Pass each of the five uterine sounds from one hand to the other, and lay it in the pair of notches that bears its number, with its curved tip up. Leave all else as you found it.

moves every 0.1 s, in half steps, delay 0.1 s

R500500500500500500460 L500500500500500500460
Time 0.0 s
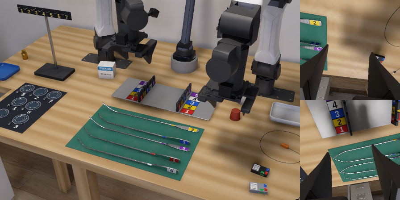C535 R487630485501600501592500461075 L549641434499600501591501459075

R501504497498492501460 L494502502499508503460
R502508495496480499462 L484502504496518508468
R505516490495464498500 L474506505494534513500
R505524485494450496500 L464512507491548516500
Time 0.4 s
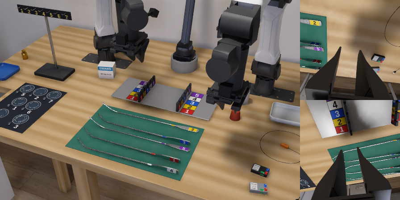C535 R487630485501600501593499463026 L549641434499600501591501458032

R506532483492438495500 L457514511490560521500
R506536481492432495500 L453514511490566521500
R505538479492428495500 L453512511489570523500
R504538477491426493500 L452512509489570523500
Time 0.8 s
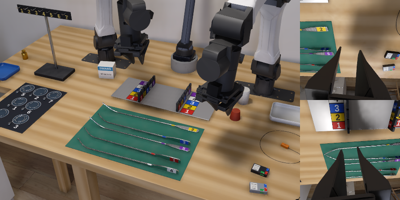C535 R487632484503600497599497483026 L545644436494600500580505440032

R506536476491424493500 L453514511489570523500
R504536477491424493500 L454514513489570521500
R505530479489424493500 L454514513489570521500
R507518478485426493500 L454514513489570521500
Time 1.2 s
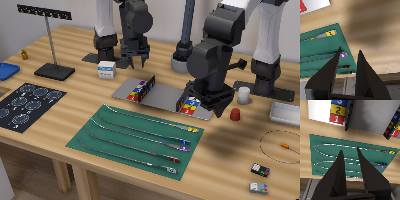C535 R487634481506600493599495512026 L540646438487599500560508420032

R507514478483426494500 L454512513489570523500
R507512478482426492500 L454512513489570523500
R507512478482426492500 L454512513489570523500
R507512478482426492500 L452512515489570523500
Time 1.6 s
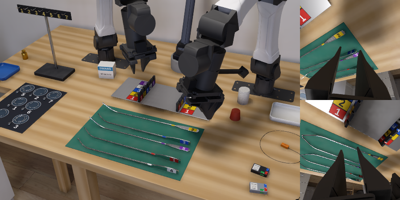C535 R487637479510599491592494539026 L535649440481598502536509407032

R507510478482426492500 L452512515489570523500
R508508480480426492500 L452514515489570523500
R510506479480426492500 L454520515490570521500
R510506479479428490500 L454532515492570520500
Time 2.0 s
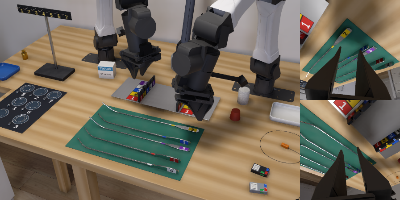C535 R487639476515598490578495563026 L530652442475597505509508401032

R505506479482430492500 L455540516494568517500
R500508477482434492500 L455548516495568517500
R496508478484440491500 L460552519497562514500
R495506481485450493500 L466552519498554511500
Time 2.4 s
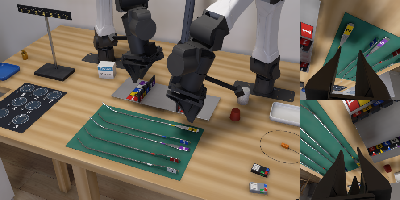C535 R487641474520597489558497581026 L526655444471595509482504402032

R495502487489462493500 L476546517501540508500
R495496491492476495500 L484534514502526506500
L489524510503516503500
R499492498494494496500
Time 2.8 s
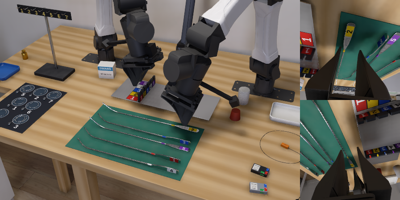C535 R486643473523597490544499590026 L523659445470594513466503406032

hold
L497516510
hold
L501518508504504501500
L505522507507502502500
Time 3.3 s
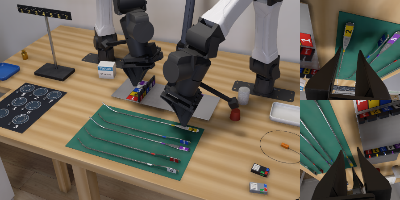C535 R486643472523597490543500590026 L523660445469594514465502406032

L506530506508500504500
L509538507510500505500
L509544507
L508548504507500502500
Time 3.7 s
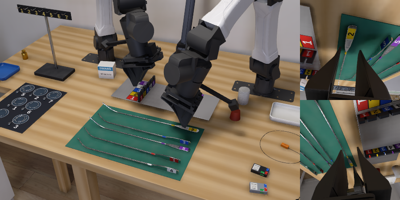C535 R486643472523597490543500590026 L523662446468594516465504406032

L505546502
L503538503
L503528503504502499500
hold
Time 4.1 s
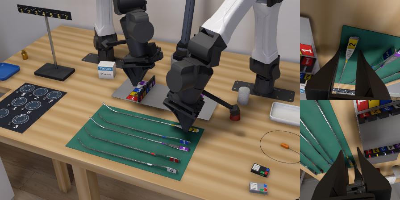C535 R486643472523597490543500590026 L524666446469593517465506406032

hold
L503518503504502501468
hold
hold
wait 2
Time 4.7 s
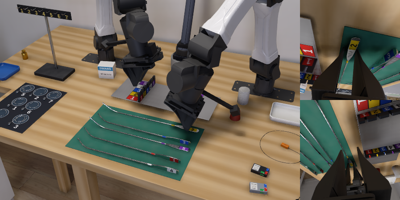C535 R486643472523597489543500590026 L524666446468593518465506406013

hold
R500492500497498497500 L503510503
R500492500497496497500 L503484501500500500500
R499494498497494497500 L501456504498500501500
R503496490497492497500 L510428516496500499500
R505498485497490497500 L518406532492500496500
R504500488499488496500 L531398544490500497500
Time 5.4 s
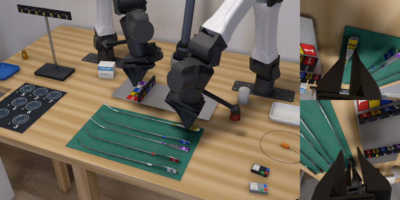C535 R486643472523597490541500591026 L525664447469593518465507407013

R505500492499488498500 L538406557490500497500
R511500494499488498500 L540426556493500498500
R513502495501488497500 L537448548495498498500
R514502497 L532472535497498497500
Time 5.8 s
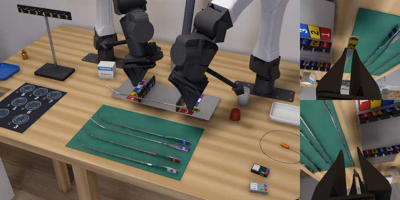C535 R487643472524597490538500593026 L527651452467593514463501407013

L525488527
L514494516
R509502497
R509500497502496499500
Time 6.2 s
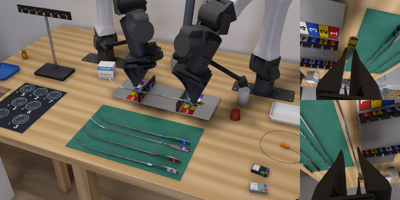C535 R487643472524596490536500593026 L530649455468594513464500407013

hold
R509506497500496500500
R510524492497498503500
R513544489495500504500
R517564488493500505500
R518578491496500506500
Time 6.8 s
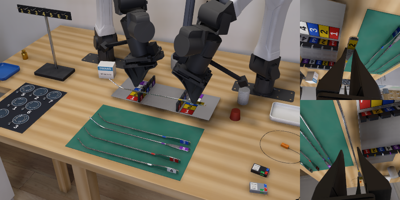C535 R488643471525596490535501594026 L530649455468594513464500407013

R513572500500500506500
R511556500502500506500
hold
R504522499
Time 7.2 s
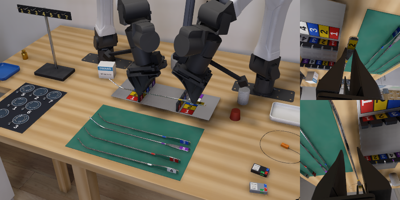C535 R490651472523597489534502594026 L530649455468594513464500407013

hold
R501518502503502503474
R499518504503502503500
hold
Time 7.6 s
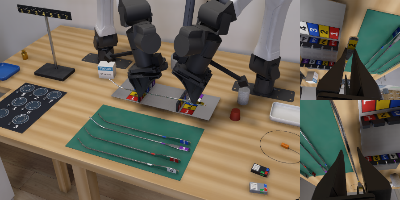C535 R490651471523597488534503594023 L530649455468594513464500407013

hold
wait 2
L506496506500500500519
hold
hold
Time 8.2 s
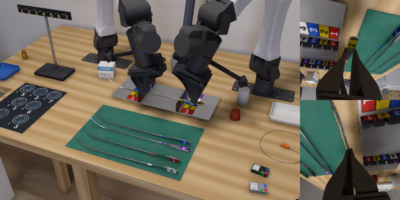C535 R490651471523597488534503594003 L530649456468594513464500407015

hold
L506492504
L506478500499502503500
R503514508 L505468490499504504500
R509504512498504501500 L499470475501504504500
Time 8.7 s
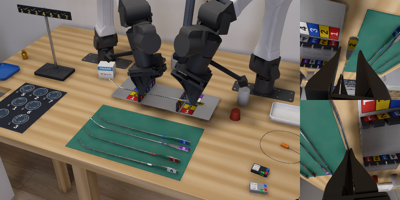C535 R490652471523597488535503594003 L530649456468594513464501407032

R516496522497506499500 L483480453504506505500
R526498535496508499500 L456498420503506508500
R533498550495510498500 L434528396505506507500
R538500557494510496500 L425556389508508504500
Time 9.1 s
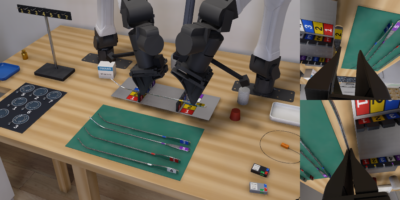C535 R492653474522597490535502594003 L528646450467593513464500407032

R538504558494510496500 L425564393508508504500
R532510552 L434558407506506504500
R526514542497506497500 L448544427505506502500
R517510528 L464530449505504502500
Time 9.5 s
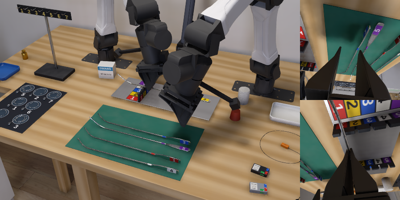C535 R496655483522597490537501593003 L520655436469593517463505407032

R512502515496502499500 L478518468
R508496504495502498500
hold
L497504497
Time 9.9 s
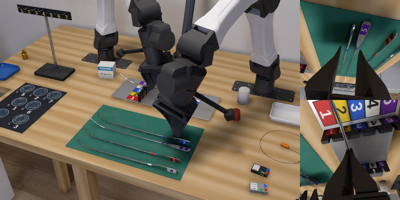C535 R497657486521597491537500593003 L517657432468593518462505408032

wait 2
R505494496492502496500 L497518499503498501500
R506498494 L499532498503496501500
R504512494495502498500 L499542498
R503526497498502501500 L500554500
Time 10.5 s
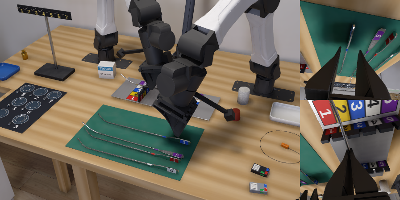C535 R497657486522597490538501593003 L517657431468593518462505408032

R503532497 L503560503
R502538499 L503560503506496498500
R502540499501502502500 L503550501
R501540502 L503542501
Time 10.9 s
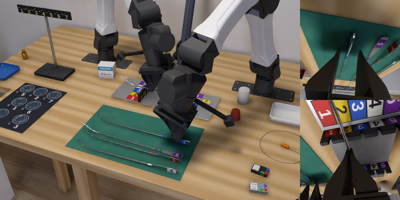C535 R498659485522597490538501593003 L517663432468593518462505408032

R499534503503502503500 L503532503504496499500
R499526503 L506524504506496498500
hold
hold
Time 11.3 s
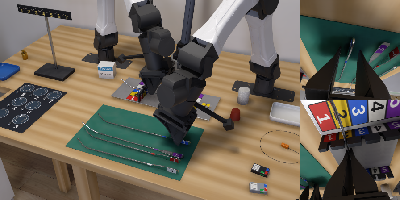C535 R498661486522597490538501592003 L517665432468593518462505408032

R499518504503502503515 L506518504506496498468
hold
R499518504
hold
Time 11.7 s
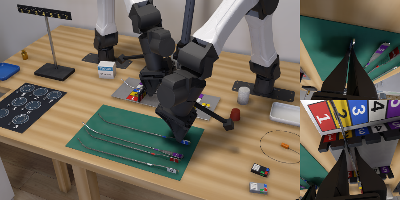C535 R498662485522597490538501592018 L517665432468593518462505407002

R499510504501500502500 L505512502
R498478501499502503500 L506486504504496499500
R497444497494502502500 L506456506504496501500
R495422491487502505500 L509434512506496500500
R496406482475504507508 L511416519510498498500
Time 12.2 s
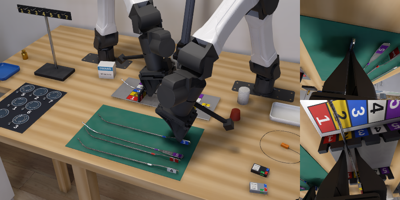C535 R497662486521597491538500592018 L518665432469593519463506407002

R496412472459504511500 L508412523509498501500
R490434467449504517500 L507416525510498503500
R485458469442506523500 L511430530512496504500
R480474469439506526500 L512446534515496501500
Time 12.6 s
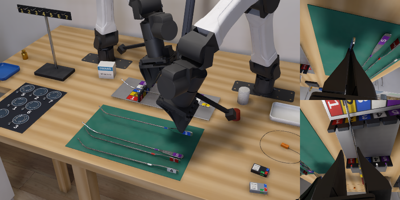C535 R497651483518596477538514591026 L519657434470593521463509408002

R475480471436504530500 L513454536515496501500
R475472467434504528500 L512456534515496501500
R479462461429504526500 L511452530513496502500
R483454459428504524500 L509450531513496502500
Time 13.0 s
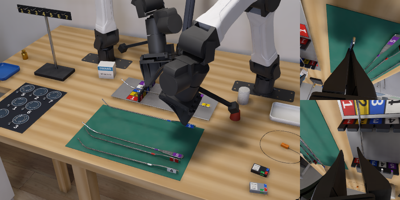C535 R495651482507590457534538586026 L522655438473592528464517408002

R485452459428502524500 L508448529513496502500
R486452462428502524500 L507450531513498502500
R484452463430504523500 L505452538513498502500
R485448465430504523500 L503454544513500502500
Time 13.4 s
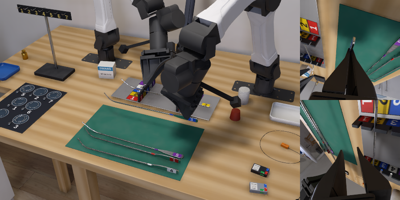C535 R493647479498576435528562573026 L523651442475591533464523409002

R486444469430504523500 L501452544513500502500
R489444470429504522500 L504452545513500502500
R489452476432504525500 L510456552515500501500
R488464479439502526500 L519460559516498498500
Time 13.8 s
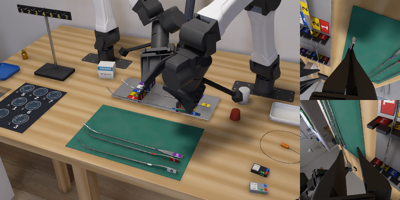C535 R492645477492558419520581555026 L525649446477589538464529411002

R488474485448502526500 L523462558516498498500
R490486489459502521500 L522466556
R492498495473502518500
R494502500485500512500 L511480536
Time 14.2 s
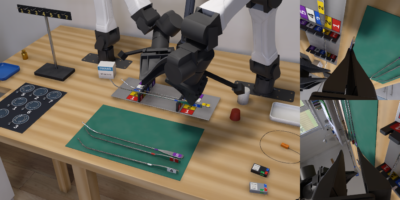C535 R490643475487539409511592538026 L527645451478588542465533413002

R496500501
L502486518
R497504503498502505500
hold
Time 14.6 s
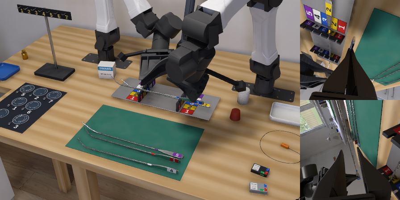C535 R490643475486535407509594534026 L528645453479587544465535413002

hold
R498510488497498503500
R499510468494496500500
R500508447490496497500
R503508431490498495500
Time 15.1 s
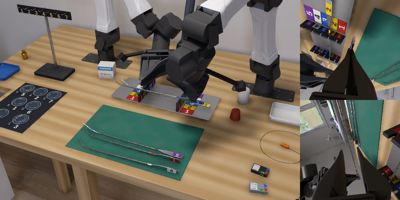C535 R490643474486534407508594533026 L528645453479587544465535413002

R501508438
R503508454495498498500
R508502469497498497500
hold
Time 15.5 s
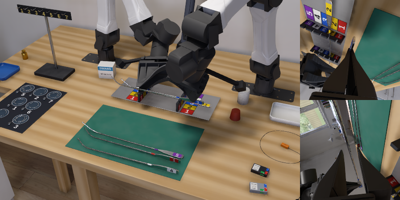C535 R488645468484532407508595531026 L528645453479587544465535413002

hold
R512494487497498497474
hold
hold
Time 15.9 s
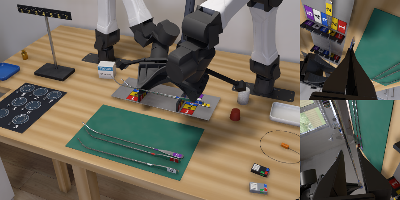C535 R488645467485532406509595531021 L528645453479587544465535413002

hold
hold
hold
L501488515503500503530
hold
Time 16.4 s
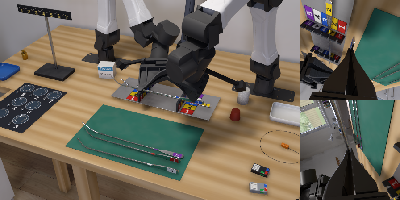C535 R488645467485532406508595531003 L528645453479587544465535413002

L500488513
L500488513
R505500492501498497500 L505488502501500502500
R503508497506498500500 L512486485499502498500
R505514507514498497500 L514484469497502497500
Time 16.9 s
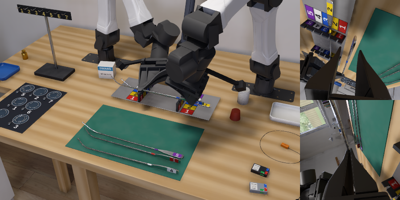C535 R488646467485532406508595531003 L528645453479587545465536413032

R508514521524498491500 L510482456494502500500
R512512532534500483500 L495490440488502502500
R518506543544500475500 L479508431483500506500
R518500549550504469500 L468524431481502507500
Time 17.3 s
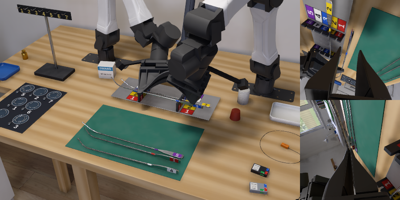C535 R488649468485538409507592538003 L529642450478588543465534413032

R518502551558506466500 L465534432481502507500
R516510556565506468500 L461536429479502508500
R513516559567504469500 L463534426479500508500
R514522561568504471500 L463532426479500508500
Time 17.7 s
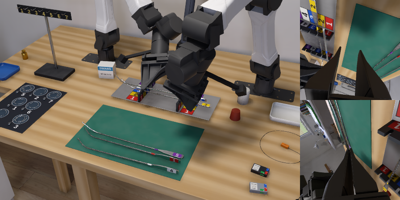C535 R492647471491555417519583553003 L526644444476589538465529411032

R513528564570504475500 L463530428479500508500
R517528564570504475500 L464530430479502508500
R523522562569502473500 L465530432479502508500
R526518561568502471500 L465532432481502507500
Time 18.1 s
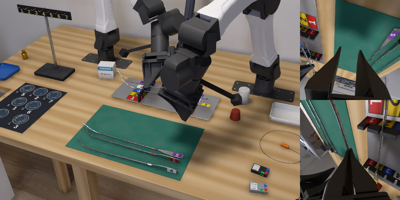C535 R493649477496575434527564572003 L522648437474591532464522409032

R528518560568502471500 L464530430481500507500
R528518560566502472500 L464532430481500507500
R530516559566502470500 L463532428479500508500
R531518555563502469500 L466534429479500508500
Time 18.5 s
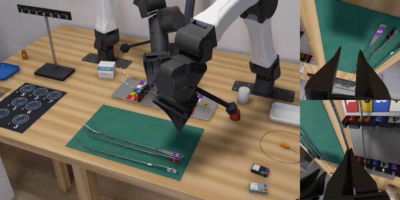C535 R496650482506589455534541585003 L518651431471592527464515408032

R530522549559502470500 L466536429479502506500
R528524541554502472500 L468538435
R524526532545500477500 L472536442484502504500
R520522520534498483500 L478532453
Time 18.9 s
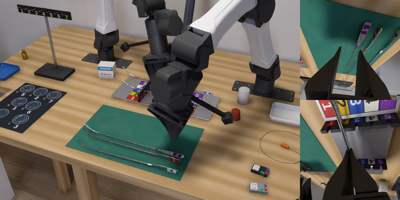C535 R499653488516596477538516591003 L514655424469593521463509407032

R514516510 L485526465
R511508500512498493500 L490518474494500502500
L494512479
hold
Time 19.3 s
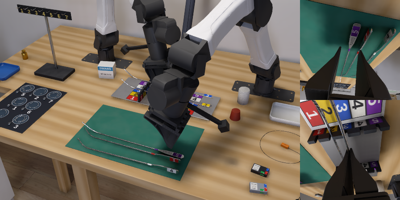C535 R500656491521597490538501592003 L512658421469593518463506407032

hold
hold
R506510494501500496500 L500522489499498498493
R507520495 L502536493501498497500
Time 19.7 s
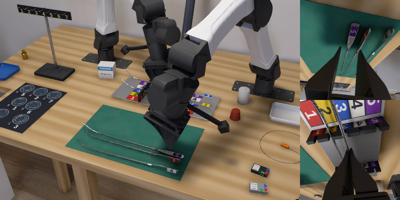C535 R500656491521597490538501592003 L511658421468593518463505407032

R507526495500500494500 L502548493501496497500
R507532495 L502558495
R504538499 L506564498
R503540501 L508564499
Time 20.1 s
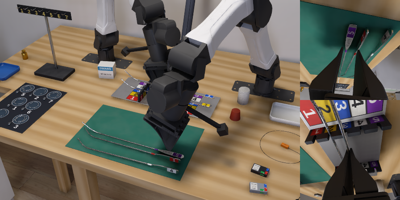C535 R501658490523597490538501592003 L511660420467593517463504407025

R502540499 L508556499502496495500
R500536500 L508548499502496495500
R500532500502498499500
R499526503 L508530499
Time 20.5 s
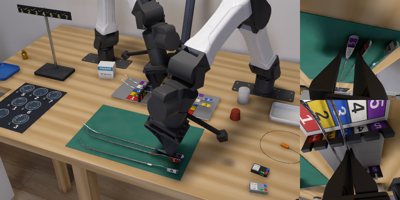C535 R501661491523597490538501592003 L511665420468593518463505407025

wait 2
L509524501504498494500
hold
R499518503
R499518503504500499515 L509522501504498494475
hold
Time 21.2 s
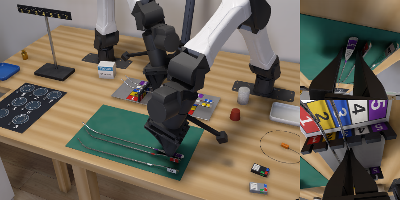C535 R501662490523597490538501592003 L511666420468593518463505407025

L509522501
L508522497
R497510503 L508516497501498496500
R496480506503498501500 L505484496497498499500
R493444505502498499500 L505452502494496502500
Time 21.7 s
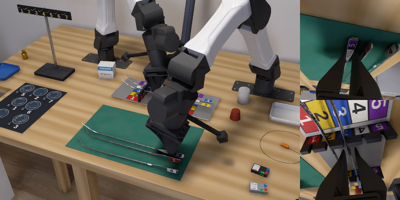C535 R501662490524597489538501592018 L511666421468593518464506407013

R486420497502496499500 L514434531492498503500
R480400480502492499508 L524424566
R465402451499492498500 L543418599491498503500
R447422432504492501500 L555426629
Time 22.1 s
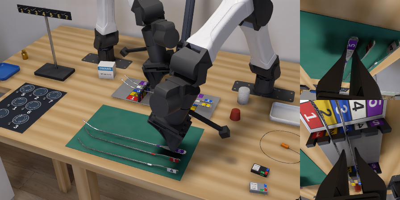C535 R500656489523597491538500593018 L513662424468593517464505407013

R432440425 L565438636
R427454422 L571448632497498499500
R435468426510494503500 L570454617499496498500
R449476436 L562454601499498498500
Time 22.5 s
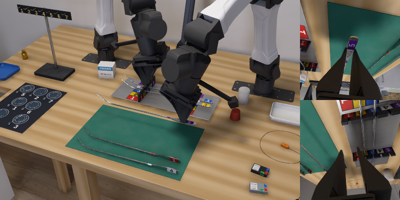C535 R492646477523597489538502592026 L522654442469593517462504408013

R466480455504496501500 L547464577
R483486470504496499500
R495492485504498499500 L522488530501498496500
R498498494504498499500
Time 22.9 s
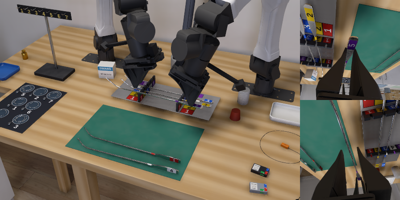C535 R487642470523597489538502592026 L528648452468593516462503408013

hold
R501502497
R503506497
R511520496501496497500
R518536496502494499500 L507498508
R519556493503496501500
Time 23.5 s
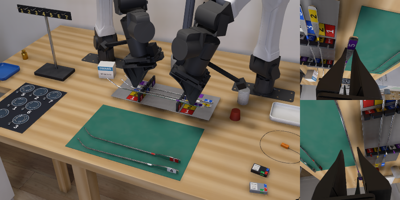C535 R487642470523597489538501593026 L528648453469594516462503407013

R516570492501498504500
R512572498504498505500
R507560502506500506500
hold
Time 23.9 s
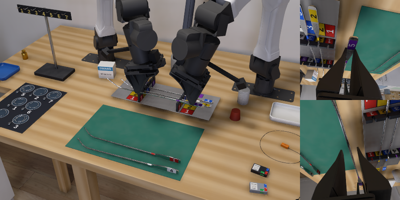C535 R489648469522597491536500593026 L528648453469594516462503407013

hold
hold
R501516502501500504474
R501516502
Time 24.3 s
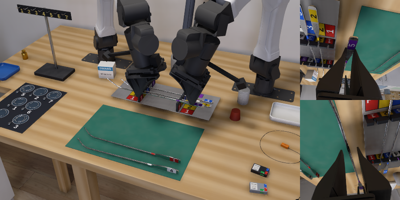C535 R489650469522597491536501593026 L528648453469594516462503407013

hold
hold
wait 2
L507498508500500500519
hold
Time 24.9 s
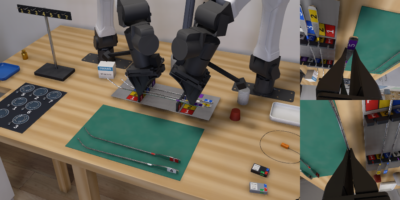C535 R489650469522597491536501593003 L528648453469594516462503407013

hold
R501516502503502501500
R503516503 L507488502
L506470494499502504500
R510510509500504500500 L503466478
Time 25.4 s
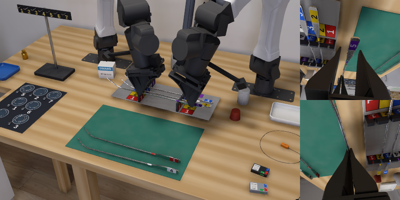C535 R489650469521597491536501593003 L528649453469594516462503407032

R519502523496506499500 L494472460503504503500
R531496544493508498500 L474484429
R548494572490510497500 L454508402
R559486591 L439538386508506499500
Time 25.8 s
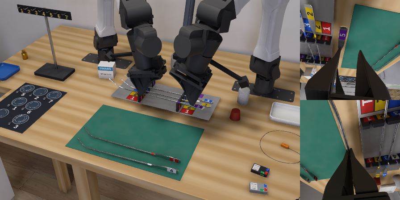C535 R490652472520598492537500593003 L528644448467593515463502407032

R565486602487510494500 L435552379
R566498604 L429554377508504499500
R563512603492512495500 L429554377506504500500
R554522595494510496500 L435550387
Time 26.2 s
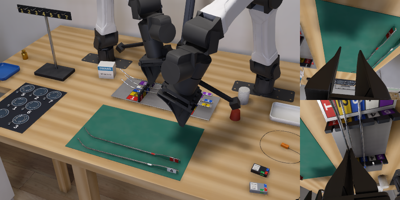C535 R498651487522597489537502593003 L519651431469593518463505407032

R547526583 L445550401
R535520562494506496500 L460542425506502500500
R524512538494504496500 L476530451506502500500
R515504518 L489518474
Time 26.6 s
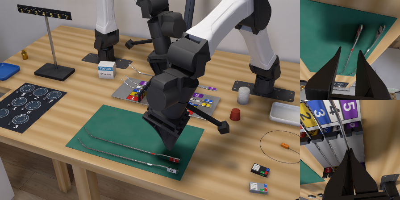C535 R504656500521597491537501593003 L510657417468593517462504407032

L496510489504502501500
hold
R505494496495502498500
hold
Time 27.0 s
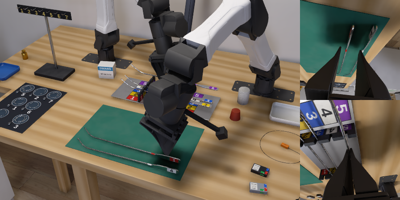C535 R505656501521597490538501592003 L509657414468593518462505408032

hold
R504508499498500501500 L498520501504498501500
R504518499499500503500 L496534501
R504524499 L492544507
R506528498 L487552511504500501500
R504534499 L489562517
R501538502 L491564516
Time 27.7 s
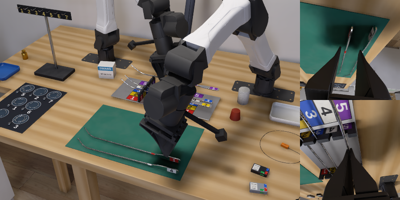C535 R506657501521597489538502593003 L509659415468593518462504408032

R501538502 L494558513506500500500
R499536503 L494550513506500498500
R497532503501502502500 L494540513
L496530512506500498500
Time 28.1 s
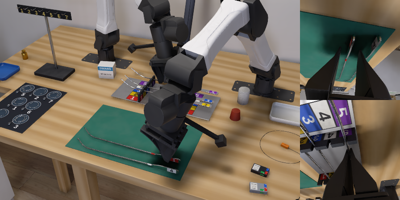C535 R505661502521597490538502593003 L509664415468593518462505408032

L497526514
hold
hold
R497518503501500502515 L498522513508500497468
hold
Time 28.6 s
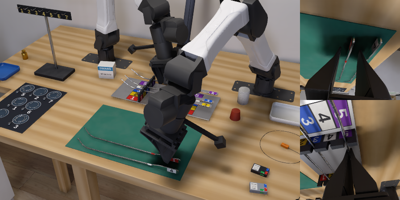C535 R505661502521597490538502593003 L509665416468593518462505408032

hold
hold
hold
hold
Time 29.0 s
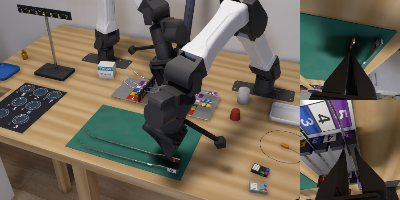C535 R505662501521597489538502593018 L509665416468593519462505408002

R497494503 L498502511504500501500
R494460502499502503500 L496468512503500501500
R492432496493502505500 L501440519503500503500
R490412484483502506500 L505418530507500502500
R490408467467502510508 L512410545509500501500
R485426454454502513500 L517416560511498500500
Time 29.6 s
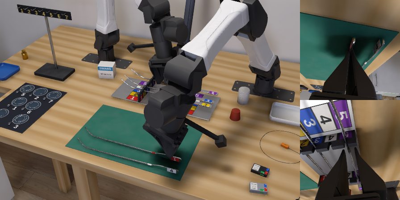C535 R504659502519598490538502592018 L510664417470593520462508408002

R476452451446502520500 L523426568513498500500
R468468448442502528500 L525440574515498499500
R468472441436502530500 L531458578518498498500
R467470440434502528500 L535470579521498494500
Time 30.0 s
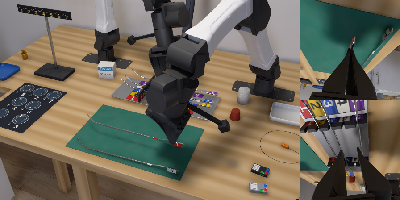C535 R504650497515595472537521591026 L512655422470593522462510408002

R469464439431502527500 L534470577519498495500
R473458437429502526500 L529464574518498498500
R475454437429502526500 L527460573516498498500
R476454439429502526500 L527458573516498498500
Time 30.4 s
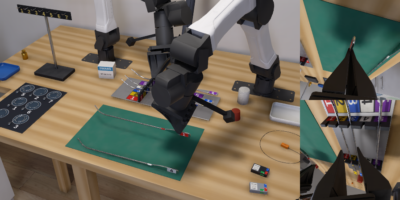C535 R500649491504587450533546583026 L517654430474592530463519409002

R476454441430502525500 L527458573516498498500
R477452442430502523500 L529462573518498498500
R478452444430502525500 L529462574518498498500
R480458446433500527500 L530462576518498498500
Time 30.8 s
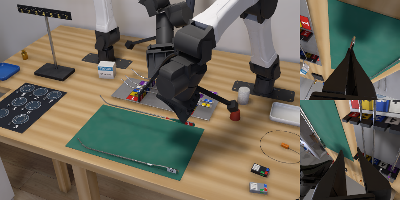C535 R497646485495572430526568568026 L521650437475591534463524410002

R478462446435502526500 L533462579518498498500
R474464446437504525500 L535460585516498498500
R470468451443506525500 L535460585516498498500
R470476460453506523500 L533462579
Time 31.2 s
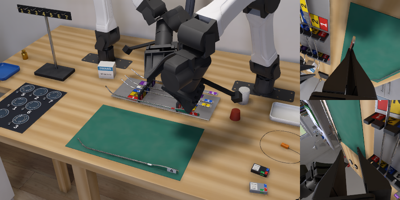C535 R494643480489552415517585550026 L525647445477589540464531412002

R475486473464504519500 L526468565510498498500
R477494483478504515500 L518476549
R482500492
R486502497494502506500
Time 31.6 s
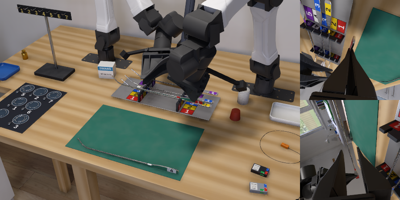C535 R491642476484536408510593535026 L529644453479588543464534413002

hold
hold
hold
R495510487499498503500
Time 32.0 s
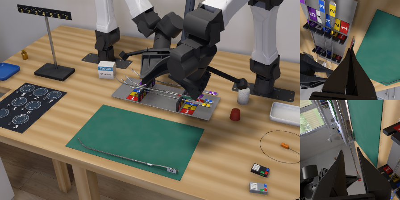C535 R490642475484534407509594533026 L530644454479587544465535413002

R502514471497496499500
R506514453494494496500
R510512439494494494500
R508510446496496495500
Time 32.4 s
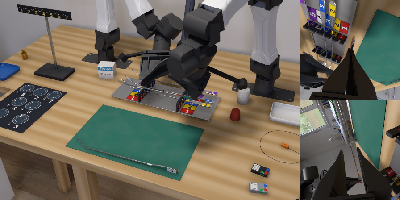C535 R490643473484533407509594531026 L530644454479587544465535413002

R506506459
R509500473499498496500
hold
R512496485
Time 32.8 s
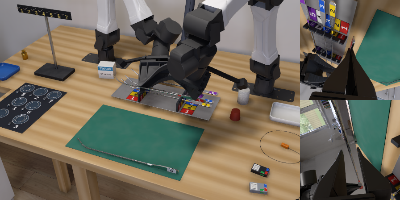C535 R489645468484532407509595531026 L530644454479587544465535413002

R510496488499498498474
hold
hold
hold
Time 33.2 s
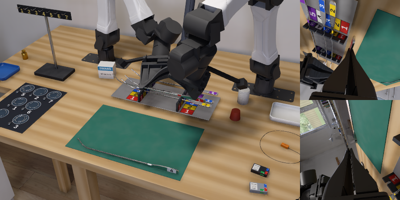C535 R490644468485532407509595531003 L529644454479587544465535413002

L500490513503500503500
hold
hold
L500490513503500503530
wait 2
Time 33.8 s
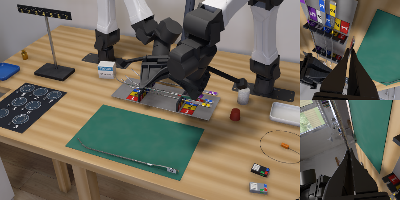C535 R490644468485532407509595532003 L529644454479587544465535413018

L500490513
L502490510
R506502494501500497500 L509486497500500500500
R505508496505500496500 L514484480499502496500
R505510502516498492500 L512482464497502497500
R504514511529500487500 L501482444492502501500
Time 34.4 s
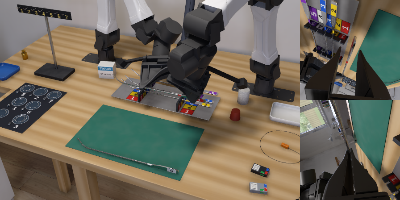C535 R490644468485533407509594532003 L530643454479587545465536413032

R505514519542500480500 L485496423487500505500
R505510526551502475500 L470518413483500506500
R507506531557502469500 L463532409482502504500
R507510536562502467500 L458536409482502504500
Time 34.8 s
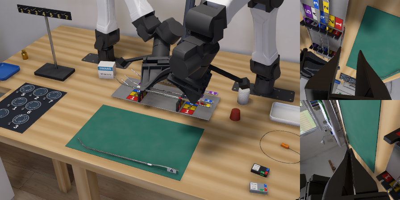C535 R490646469487544411512590543003 L529641448477588541465532412032

R507516538565502468500 L455536406481502505500
R506518540567502469500 L458532407481500507500
R509526543568502471500 L460530408481500507500
R511530543569502473500 L463530409481500505500
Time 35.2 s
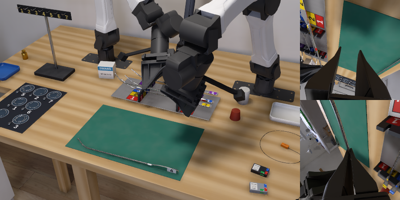C535 R492647471493564423522576561003 L523645438476590536465527410032

R514528544569500473500 L465532409482500504500
R516528543569500473500 L463534409482500504500
R518528543569500473500 L463536411482500504500
R518524544568500471500 L465534410482500504500
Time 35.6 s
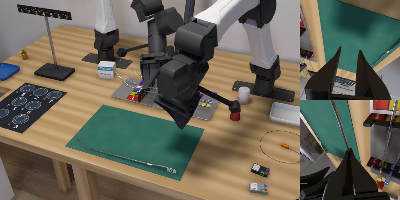C535 R493648474500581441530556577003 L518647428473591530465520408032

R521518541566500470500 L465536410482500504500
R523516539563500469500 L463536409482500504500
R521520535561498469500 L463538409482500504500
R521526529557498471500 L465542415484500504500
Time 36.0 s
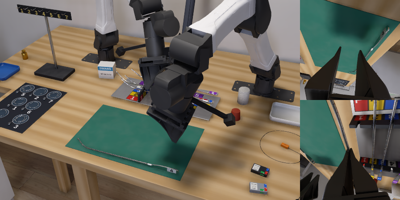C535 R494651477510593463535531588003 L514651418471592524465513407032

R516528522549498476500 L470542424484500504500
R512528515539498479500 L474542435
R509520507527498486500 L482534451490500502500
R506512500 L489528464
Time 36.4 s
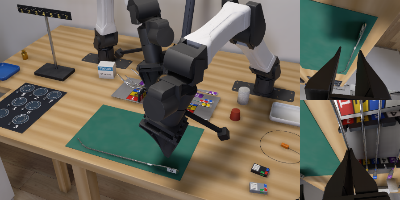C535 R495654479519597484539508592003 L509655409468593519466507406032

R507504495509498495500 L493520475
hold
hold
hold
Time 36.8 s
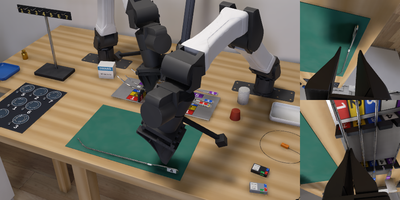C535 R495656480522597490539501592003 L507657406468593517466506406032

R505512496501498497500 L500526487499500498500
R503524497501498496500 L503540490
R505530496 L502552489
R504534494 L502558487
R501540497501498496500 L502550487497500499500
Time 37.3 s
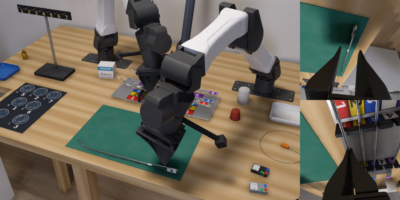C535 R496656480523597490538501592003 L507657406467593516466504406032

R502542499 L501534485496500501500
R502540499501498497500 L502526489
R502538499 L503522490
R502532499504498499500 L505516492
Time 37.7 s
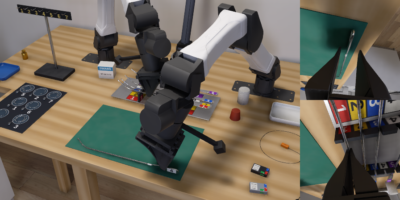C535 R496660480523597489538501592003 L507661405467593516466504406032

R501528502 L506512494
L506506494497500499500
hold
hold
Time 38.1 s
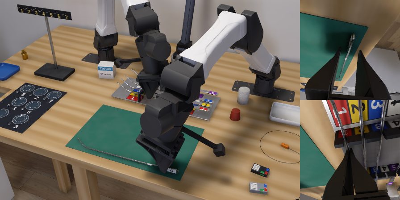C535 R496662480523597490538501592003 L507663405467593516466504406032

hold
L506512494501500497500
L507524495502500495500
L508528497
L509530497
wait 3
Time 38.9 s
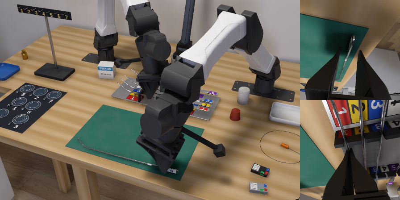C535 R496662480523597490538501592003 L507664406468593517466505406032

R501518502504498499515 L509526495502500495468
hold
hold
hold
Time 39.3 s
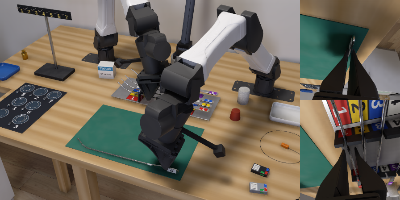C535 R496662479523597490538501593018 L507664406468593517466505406002

R499512503 L509522495
R497480503500500500500 L510506498502500495500
R496448501496500499500 L514486508505500496500
R494426494487502505500 L514456531508500497500
R495410485474504510508 L512428557511500500500
R495412474457506516500 L515418571
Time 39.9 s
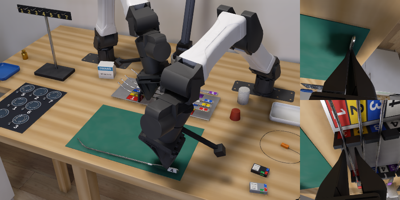C535 R495661480523597491538500593018 L507664406468593518466506406002

R494432472446508520500 L517414577508500505500
R492452479441508524500 L520420584508500505500
R487468481436508528500 L523436587512500504500
R482476485434510528500 L528454588515500501500
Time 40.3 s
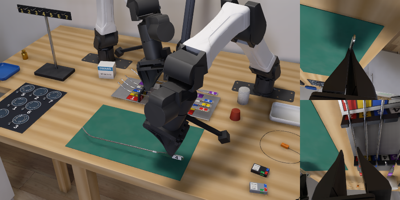C535 R496651478518595474537518591026 L510657414469593521465510407002

R483468483432510529500 L532466588516500498500
R488458479429510526500 L538468593520500497500
R491452476428510524500 L539462596519500495500
R490450478428508524500 L540458598520500497500
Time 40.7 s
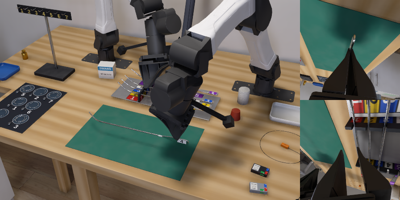C535 R494650479506588453533543584026 L515653423471592527465516408002

R489450481429506526500 L539456596518500498500
R488450485429506526500 L538458597518498498500
R489450487429506526500 L537462595518498498500
R491454486431504527500 L536464593518498498500
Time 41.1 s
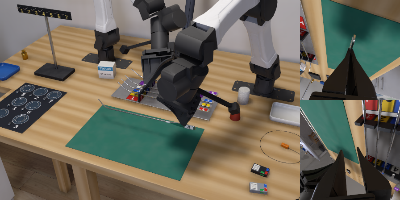C535 R494647479497573432527566570026 L521650434474591533465523409002

R491460488434504528500 L537466595518498498500
R492462490436506528500 L538464599516498498500
R492462495437506527500 L540462603516498498500
R493470498447504524500 L538462597515498499500
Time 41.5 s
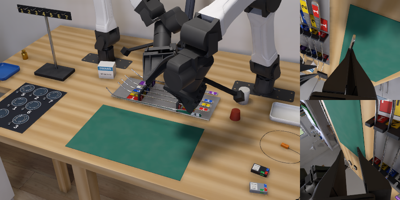C535 R493644478490554416517584552026 L526647445477589539465530411002

R492482503457502522500 L534464588513498500500
R493490505470502517500 L524472566
R495498504483502512500 L515480546506498500500
hold
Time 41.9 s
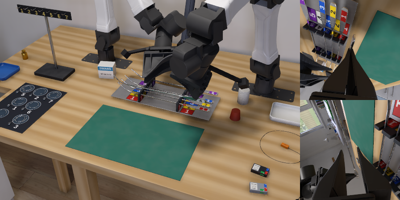C535 R492643479486536408509593535026 L531644455478588543465534413002

L503492520
L502492516
hold
R496506501499500504500
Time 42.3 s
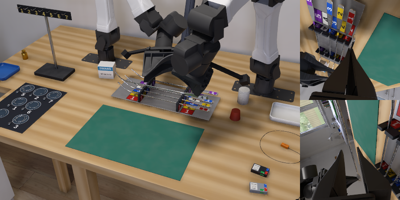C535 R493642479485532407508595531026 L532643458479587544466535413002

R500510487499496503500
R502514471499492498500
R507514449499492496500
R510512435497492492500
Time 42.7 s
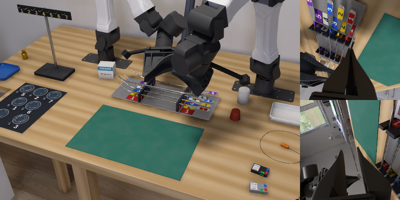C535 R492642478485531406508595531026 L532643458479587544466535413002

R508508440498494494500
R509506454499496496500
hold
R514496480
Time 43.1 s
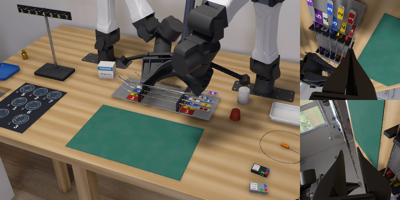C535 R491644472485532406508595531026 L532643458479587544466535413002

hold
R510494488499498496474
hold
hold
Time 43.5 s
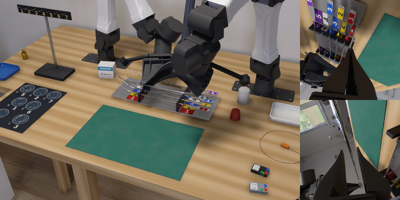C535 R492644471486532406508595531014 L532643458479587544466535413002

hold
R509496490
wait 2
L500490513503500503530
hold
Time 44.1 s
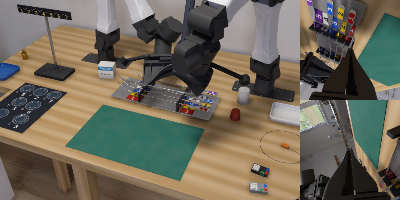C535 R492644471486532406507595531003 L532643458479587544466535413002

hold
hold
R507498491501500496500 L505484502499500503500
R507506495504500499500 L514474486492502503500
R508510504511500496500 L527470469485504505500
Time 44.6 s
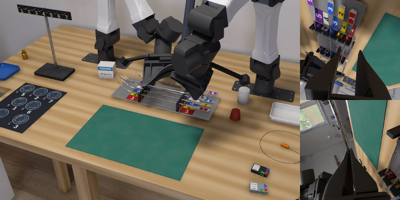C535 R492644471487532406507595531003 L532643458478587544466536413032

R511514519523498492500 L542472453474506510500
R514518533535498485500 L558476438461504514500
R515516546547500478500 L575482432449504518500
R515510554554502472500 L585492441447504519540
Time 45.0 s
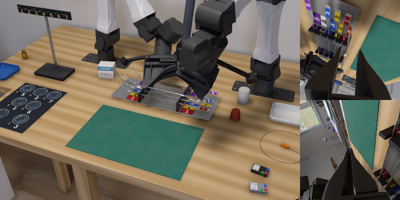C535 R492647472487539409508592538003 L536640453475589538465528410032

R514506555560506467500 L584500457452504515540
R512510557564506466500 L568502465462502512530
R513516559567506467500 L546502475
R513522564568504471500 L527502482482502504500
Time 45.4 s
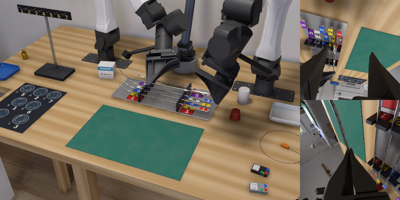C535 R495646476493558419519581556003 L547640449469593521465509407075

R515528565569504473500 L515502488
R518530566570504475500
R523524564567504473500
R527520563566504472500
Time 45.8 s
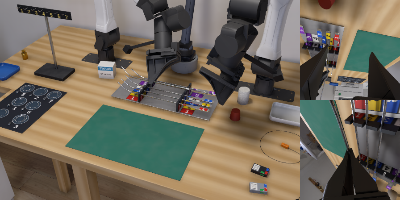C535 R497649482499578437527561574003 L549640448468593517465505407075

R528518560566504472500
R528518560566504470500
R530516559566502470500
R531516555563502469500
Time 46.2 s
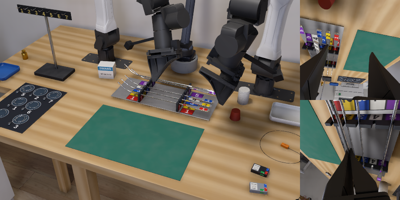C535 R500650488508590457534538586003 L549640448468593517465505407075

R531520550559502470500
R528524543554502472500
R526526535545504477500
R520522525534504483500
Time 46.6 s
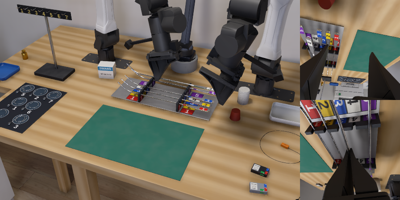C535 R502653493518596479538513592003 L549640448468593517465505407075

R515516512
R511508502
hold
hold
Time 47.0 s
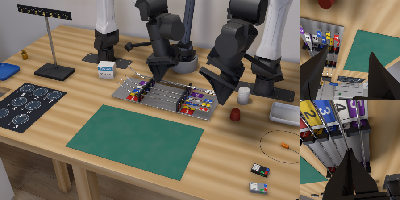C535 R503656496522597490539501592003 L549640448468593517465505407075

hold
R507510495501498497500
R505522496499496498500
R503528497499496496500
R504532494
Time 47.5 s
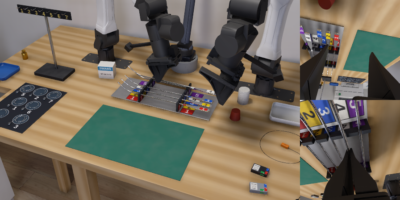C535 R503656496522597490539500592003 L549640448468593517465505407075

R501538497
R501538497
R502538495
R501538497
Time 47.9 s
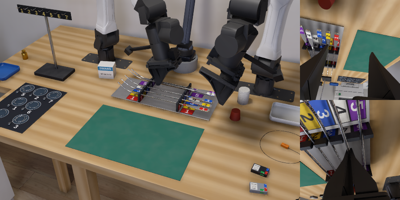C535 R503660496523597489538501592003 L549640448468593517465505407075

R498532501502498499500
R499526503
hold
R499518503
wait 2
R499518503504498501515
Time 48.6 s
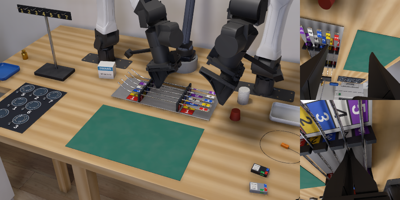C535 R503662496523597489538501592003 L549640448468593517465505407075

hold
hold
hold
R497494503502498499500
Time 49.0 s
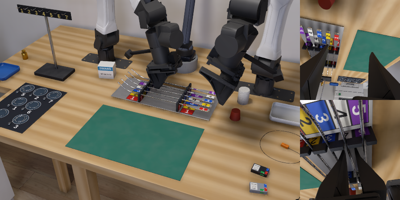C535 R503663496523597490538501593018 L549640448468593517465505407075

R498460505
R493430509
R483404512 L505498496
R475384513499496496540
R462382518496496495540
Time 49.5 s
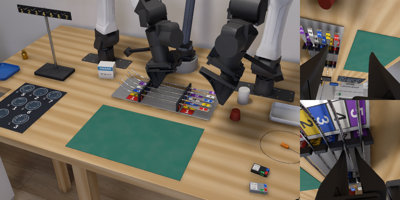C535 R502660497522597492538500593018 L549640448468593517465505407075

R449396525499496496540
R444414529501498497540
R456434525501498497540
R471450515499498498540
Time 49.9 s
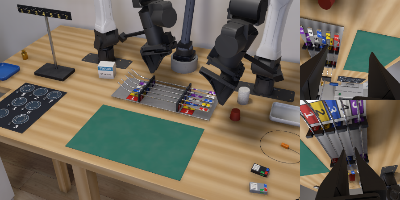C535 R498646498525596488538502593018 L549640448468593517465505407075

R487464505497498497539
hold
hold
hold
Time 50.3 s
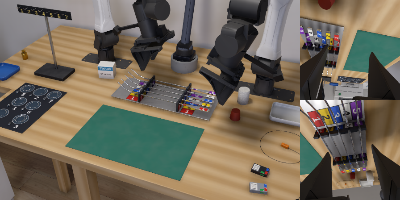C535 R494642500524596489538501593075 L549640448468593517465505407075

hold
R502480495496500495500
hold
hold
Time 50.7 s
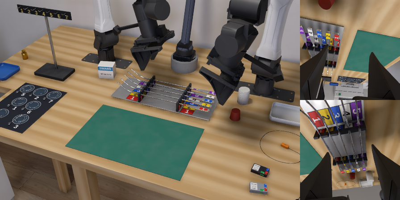C535 R494642500524596489538501593075 L549640448468593517465505407075

hold
hold
hold
hold
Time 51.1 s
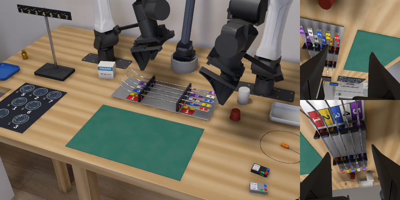C535 R494642500524596489538501593075 L549640448468593517465505407075

done
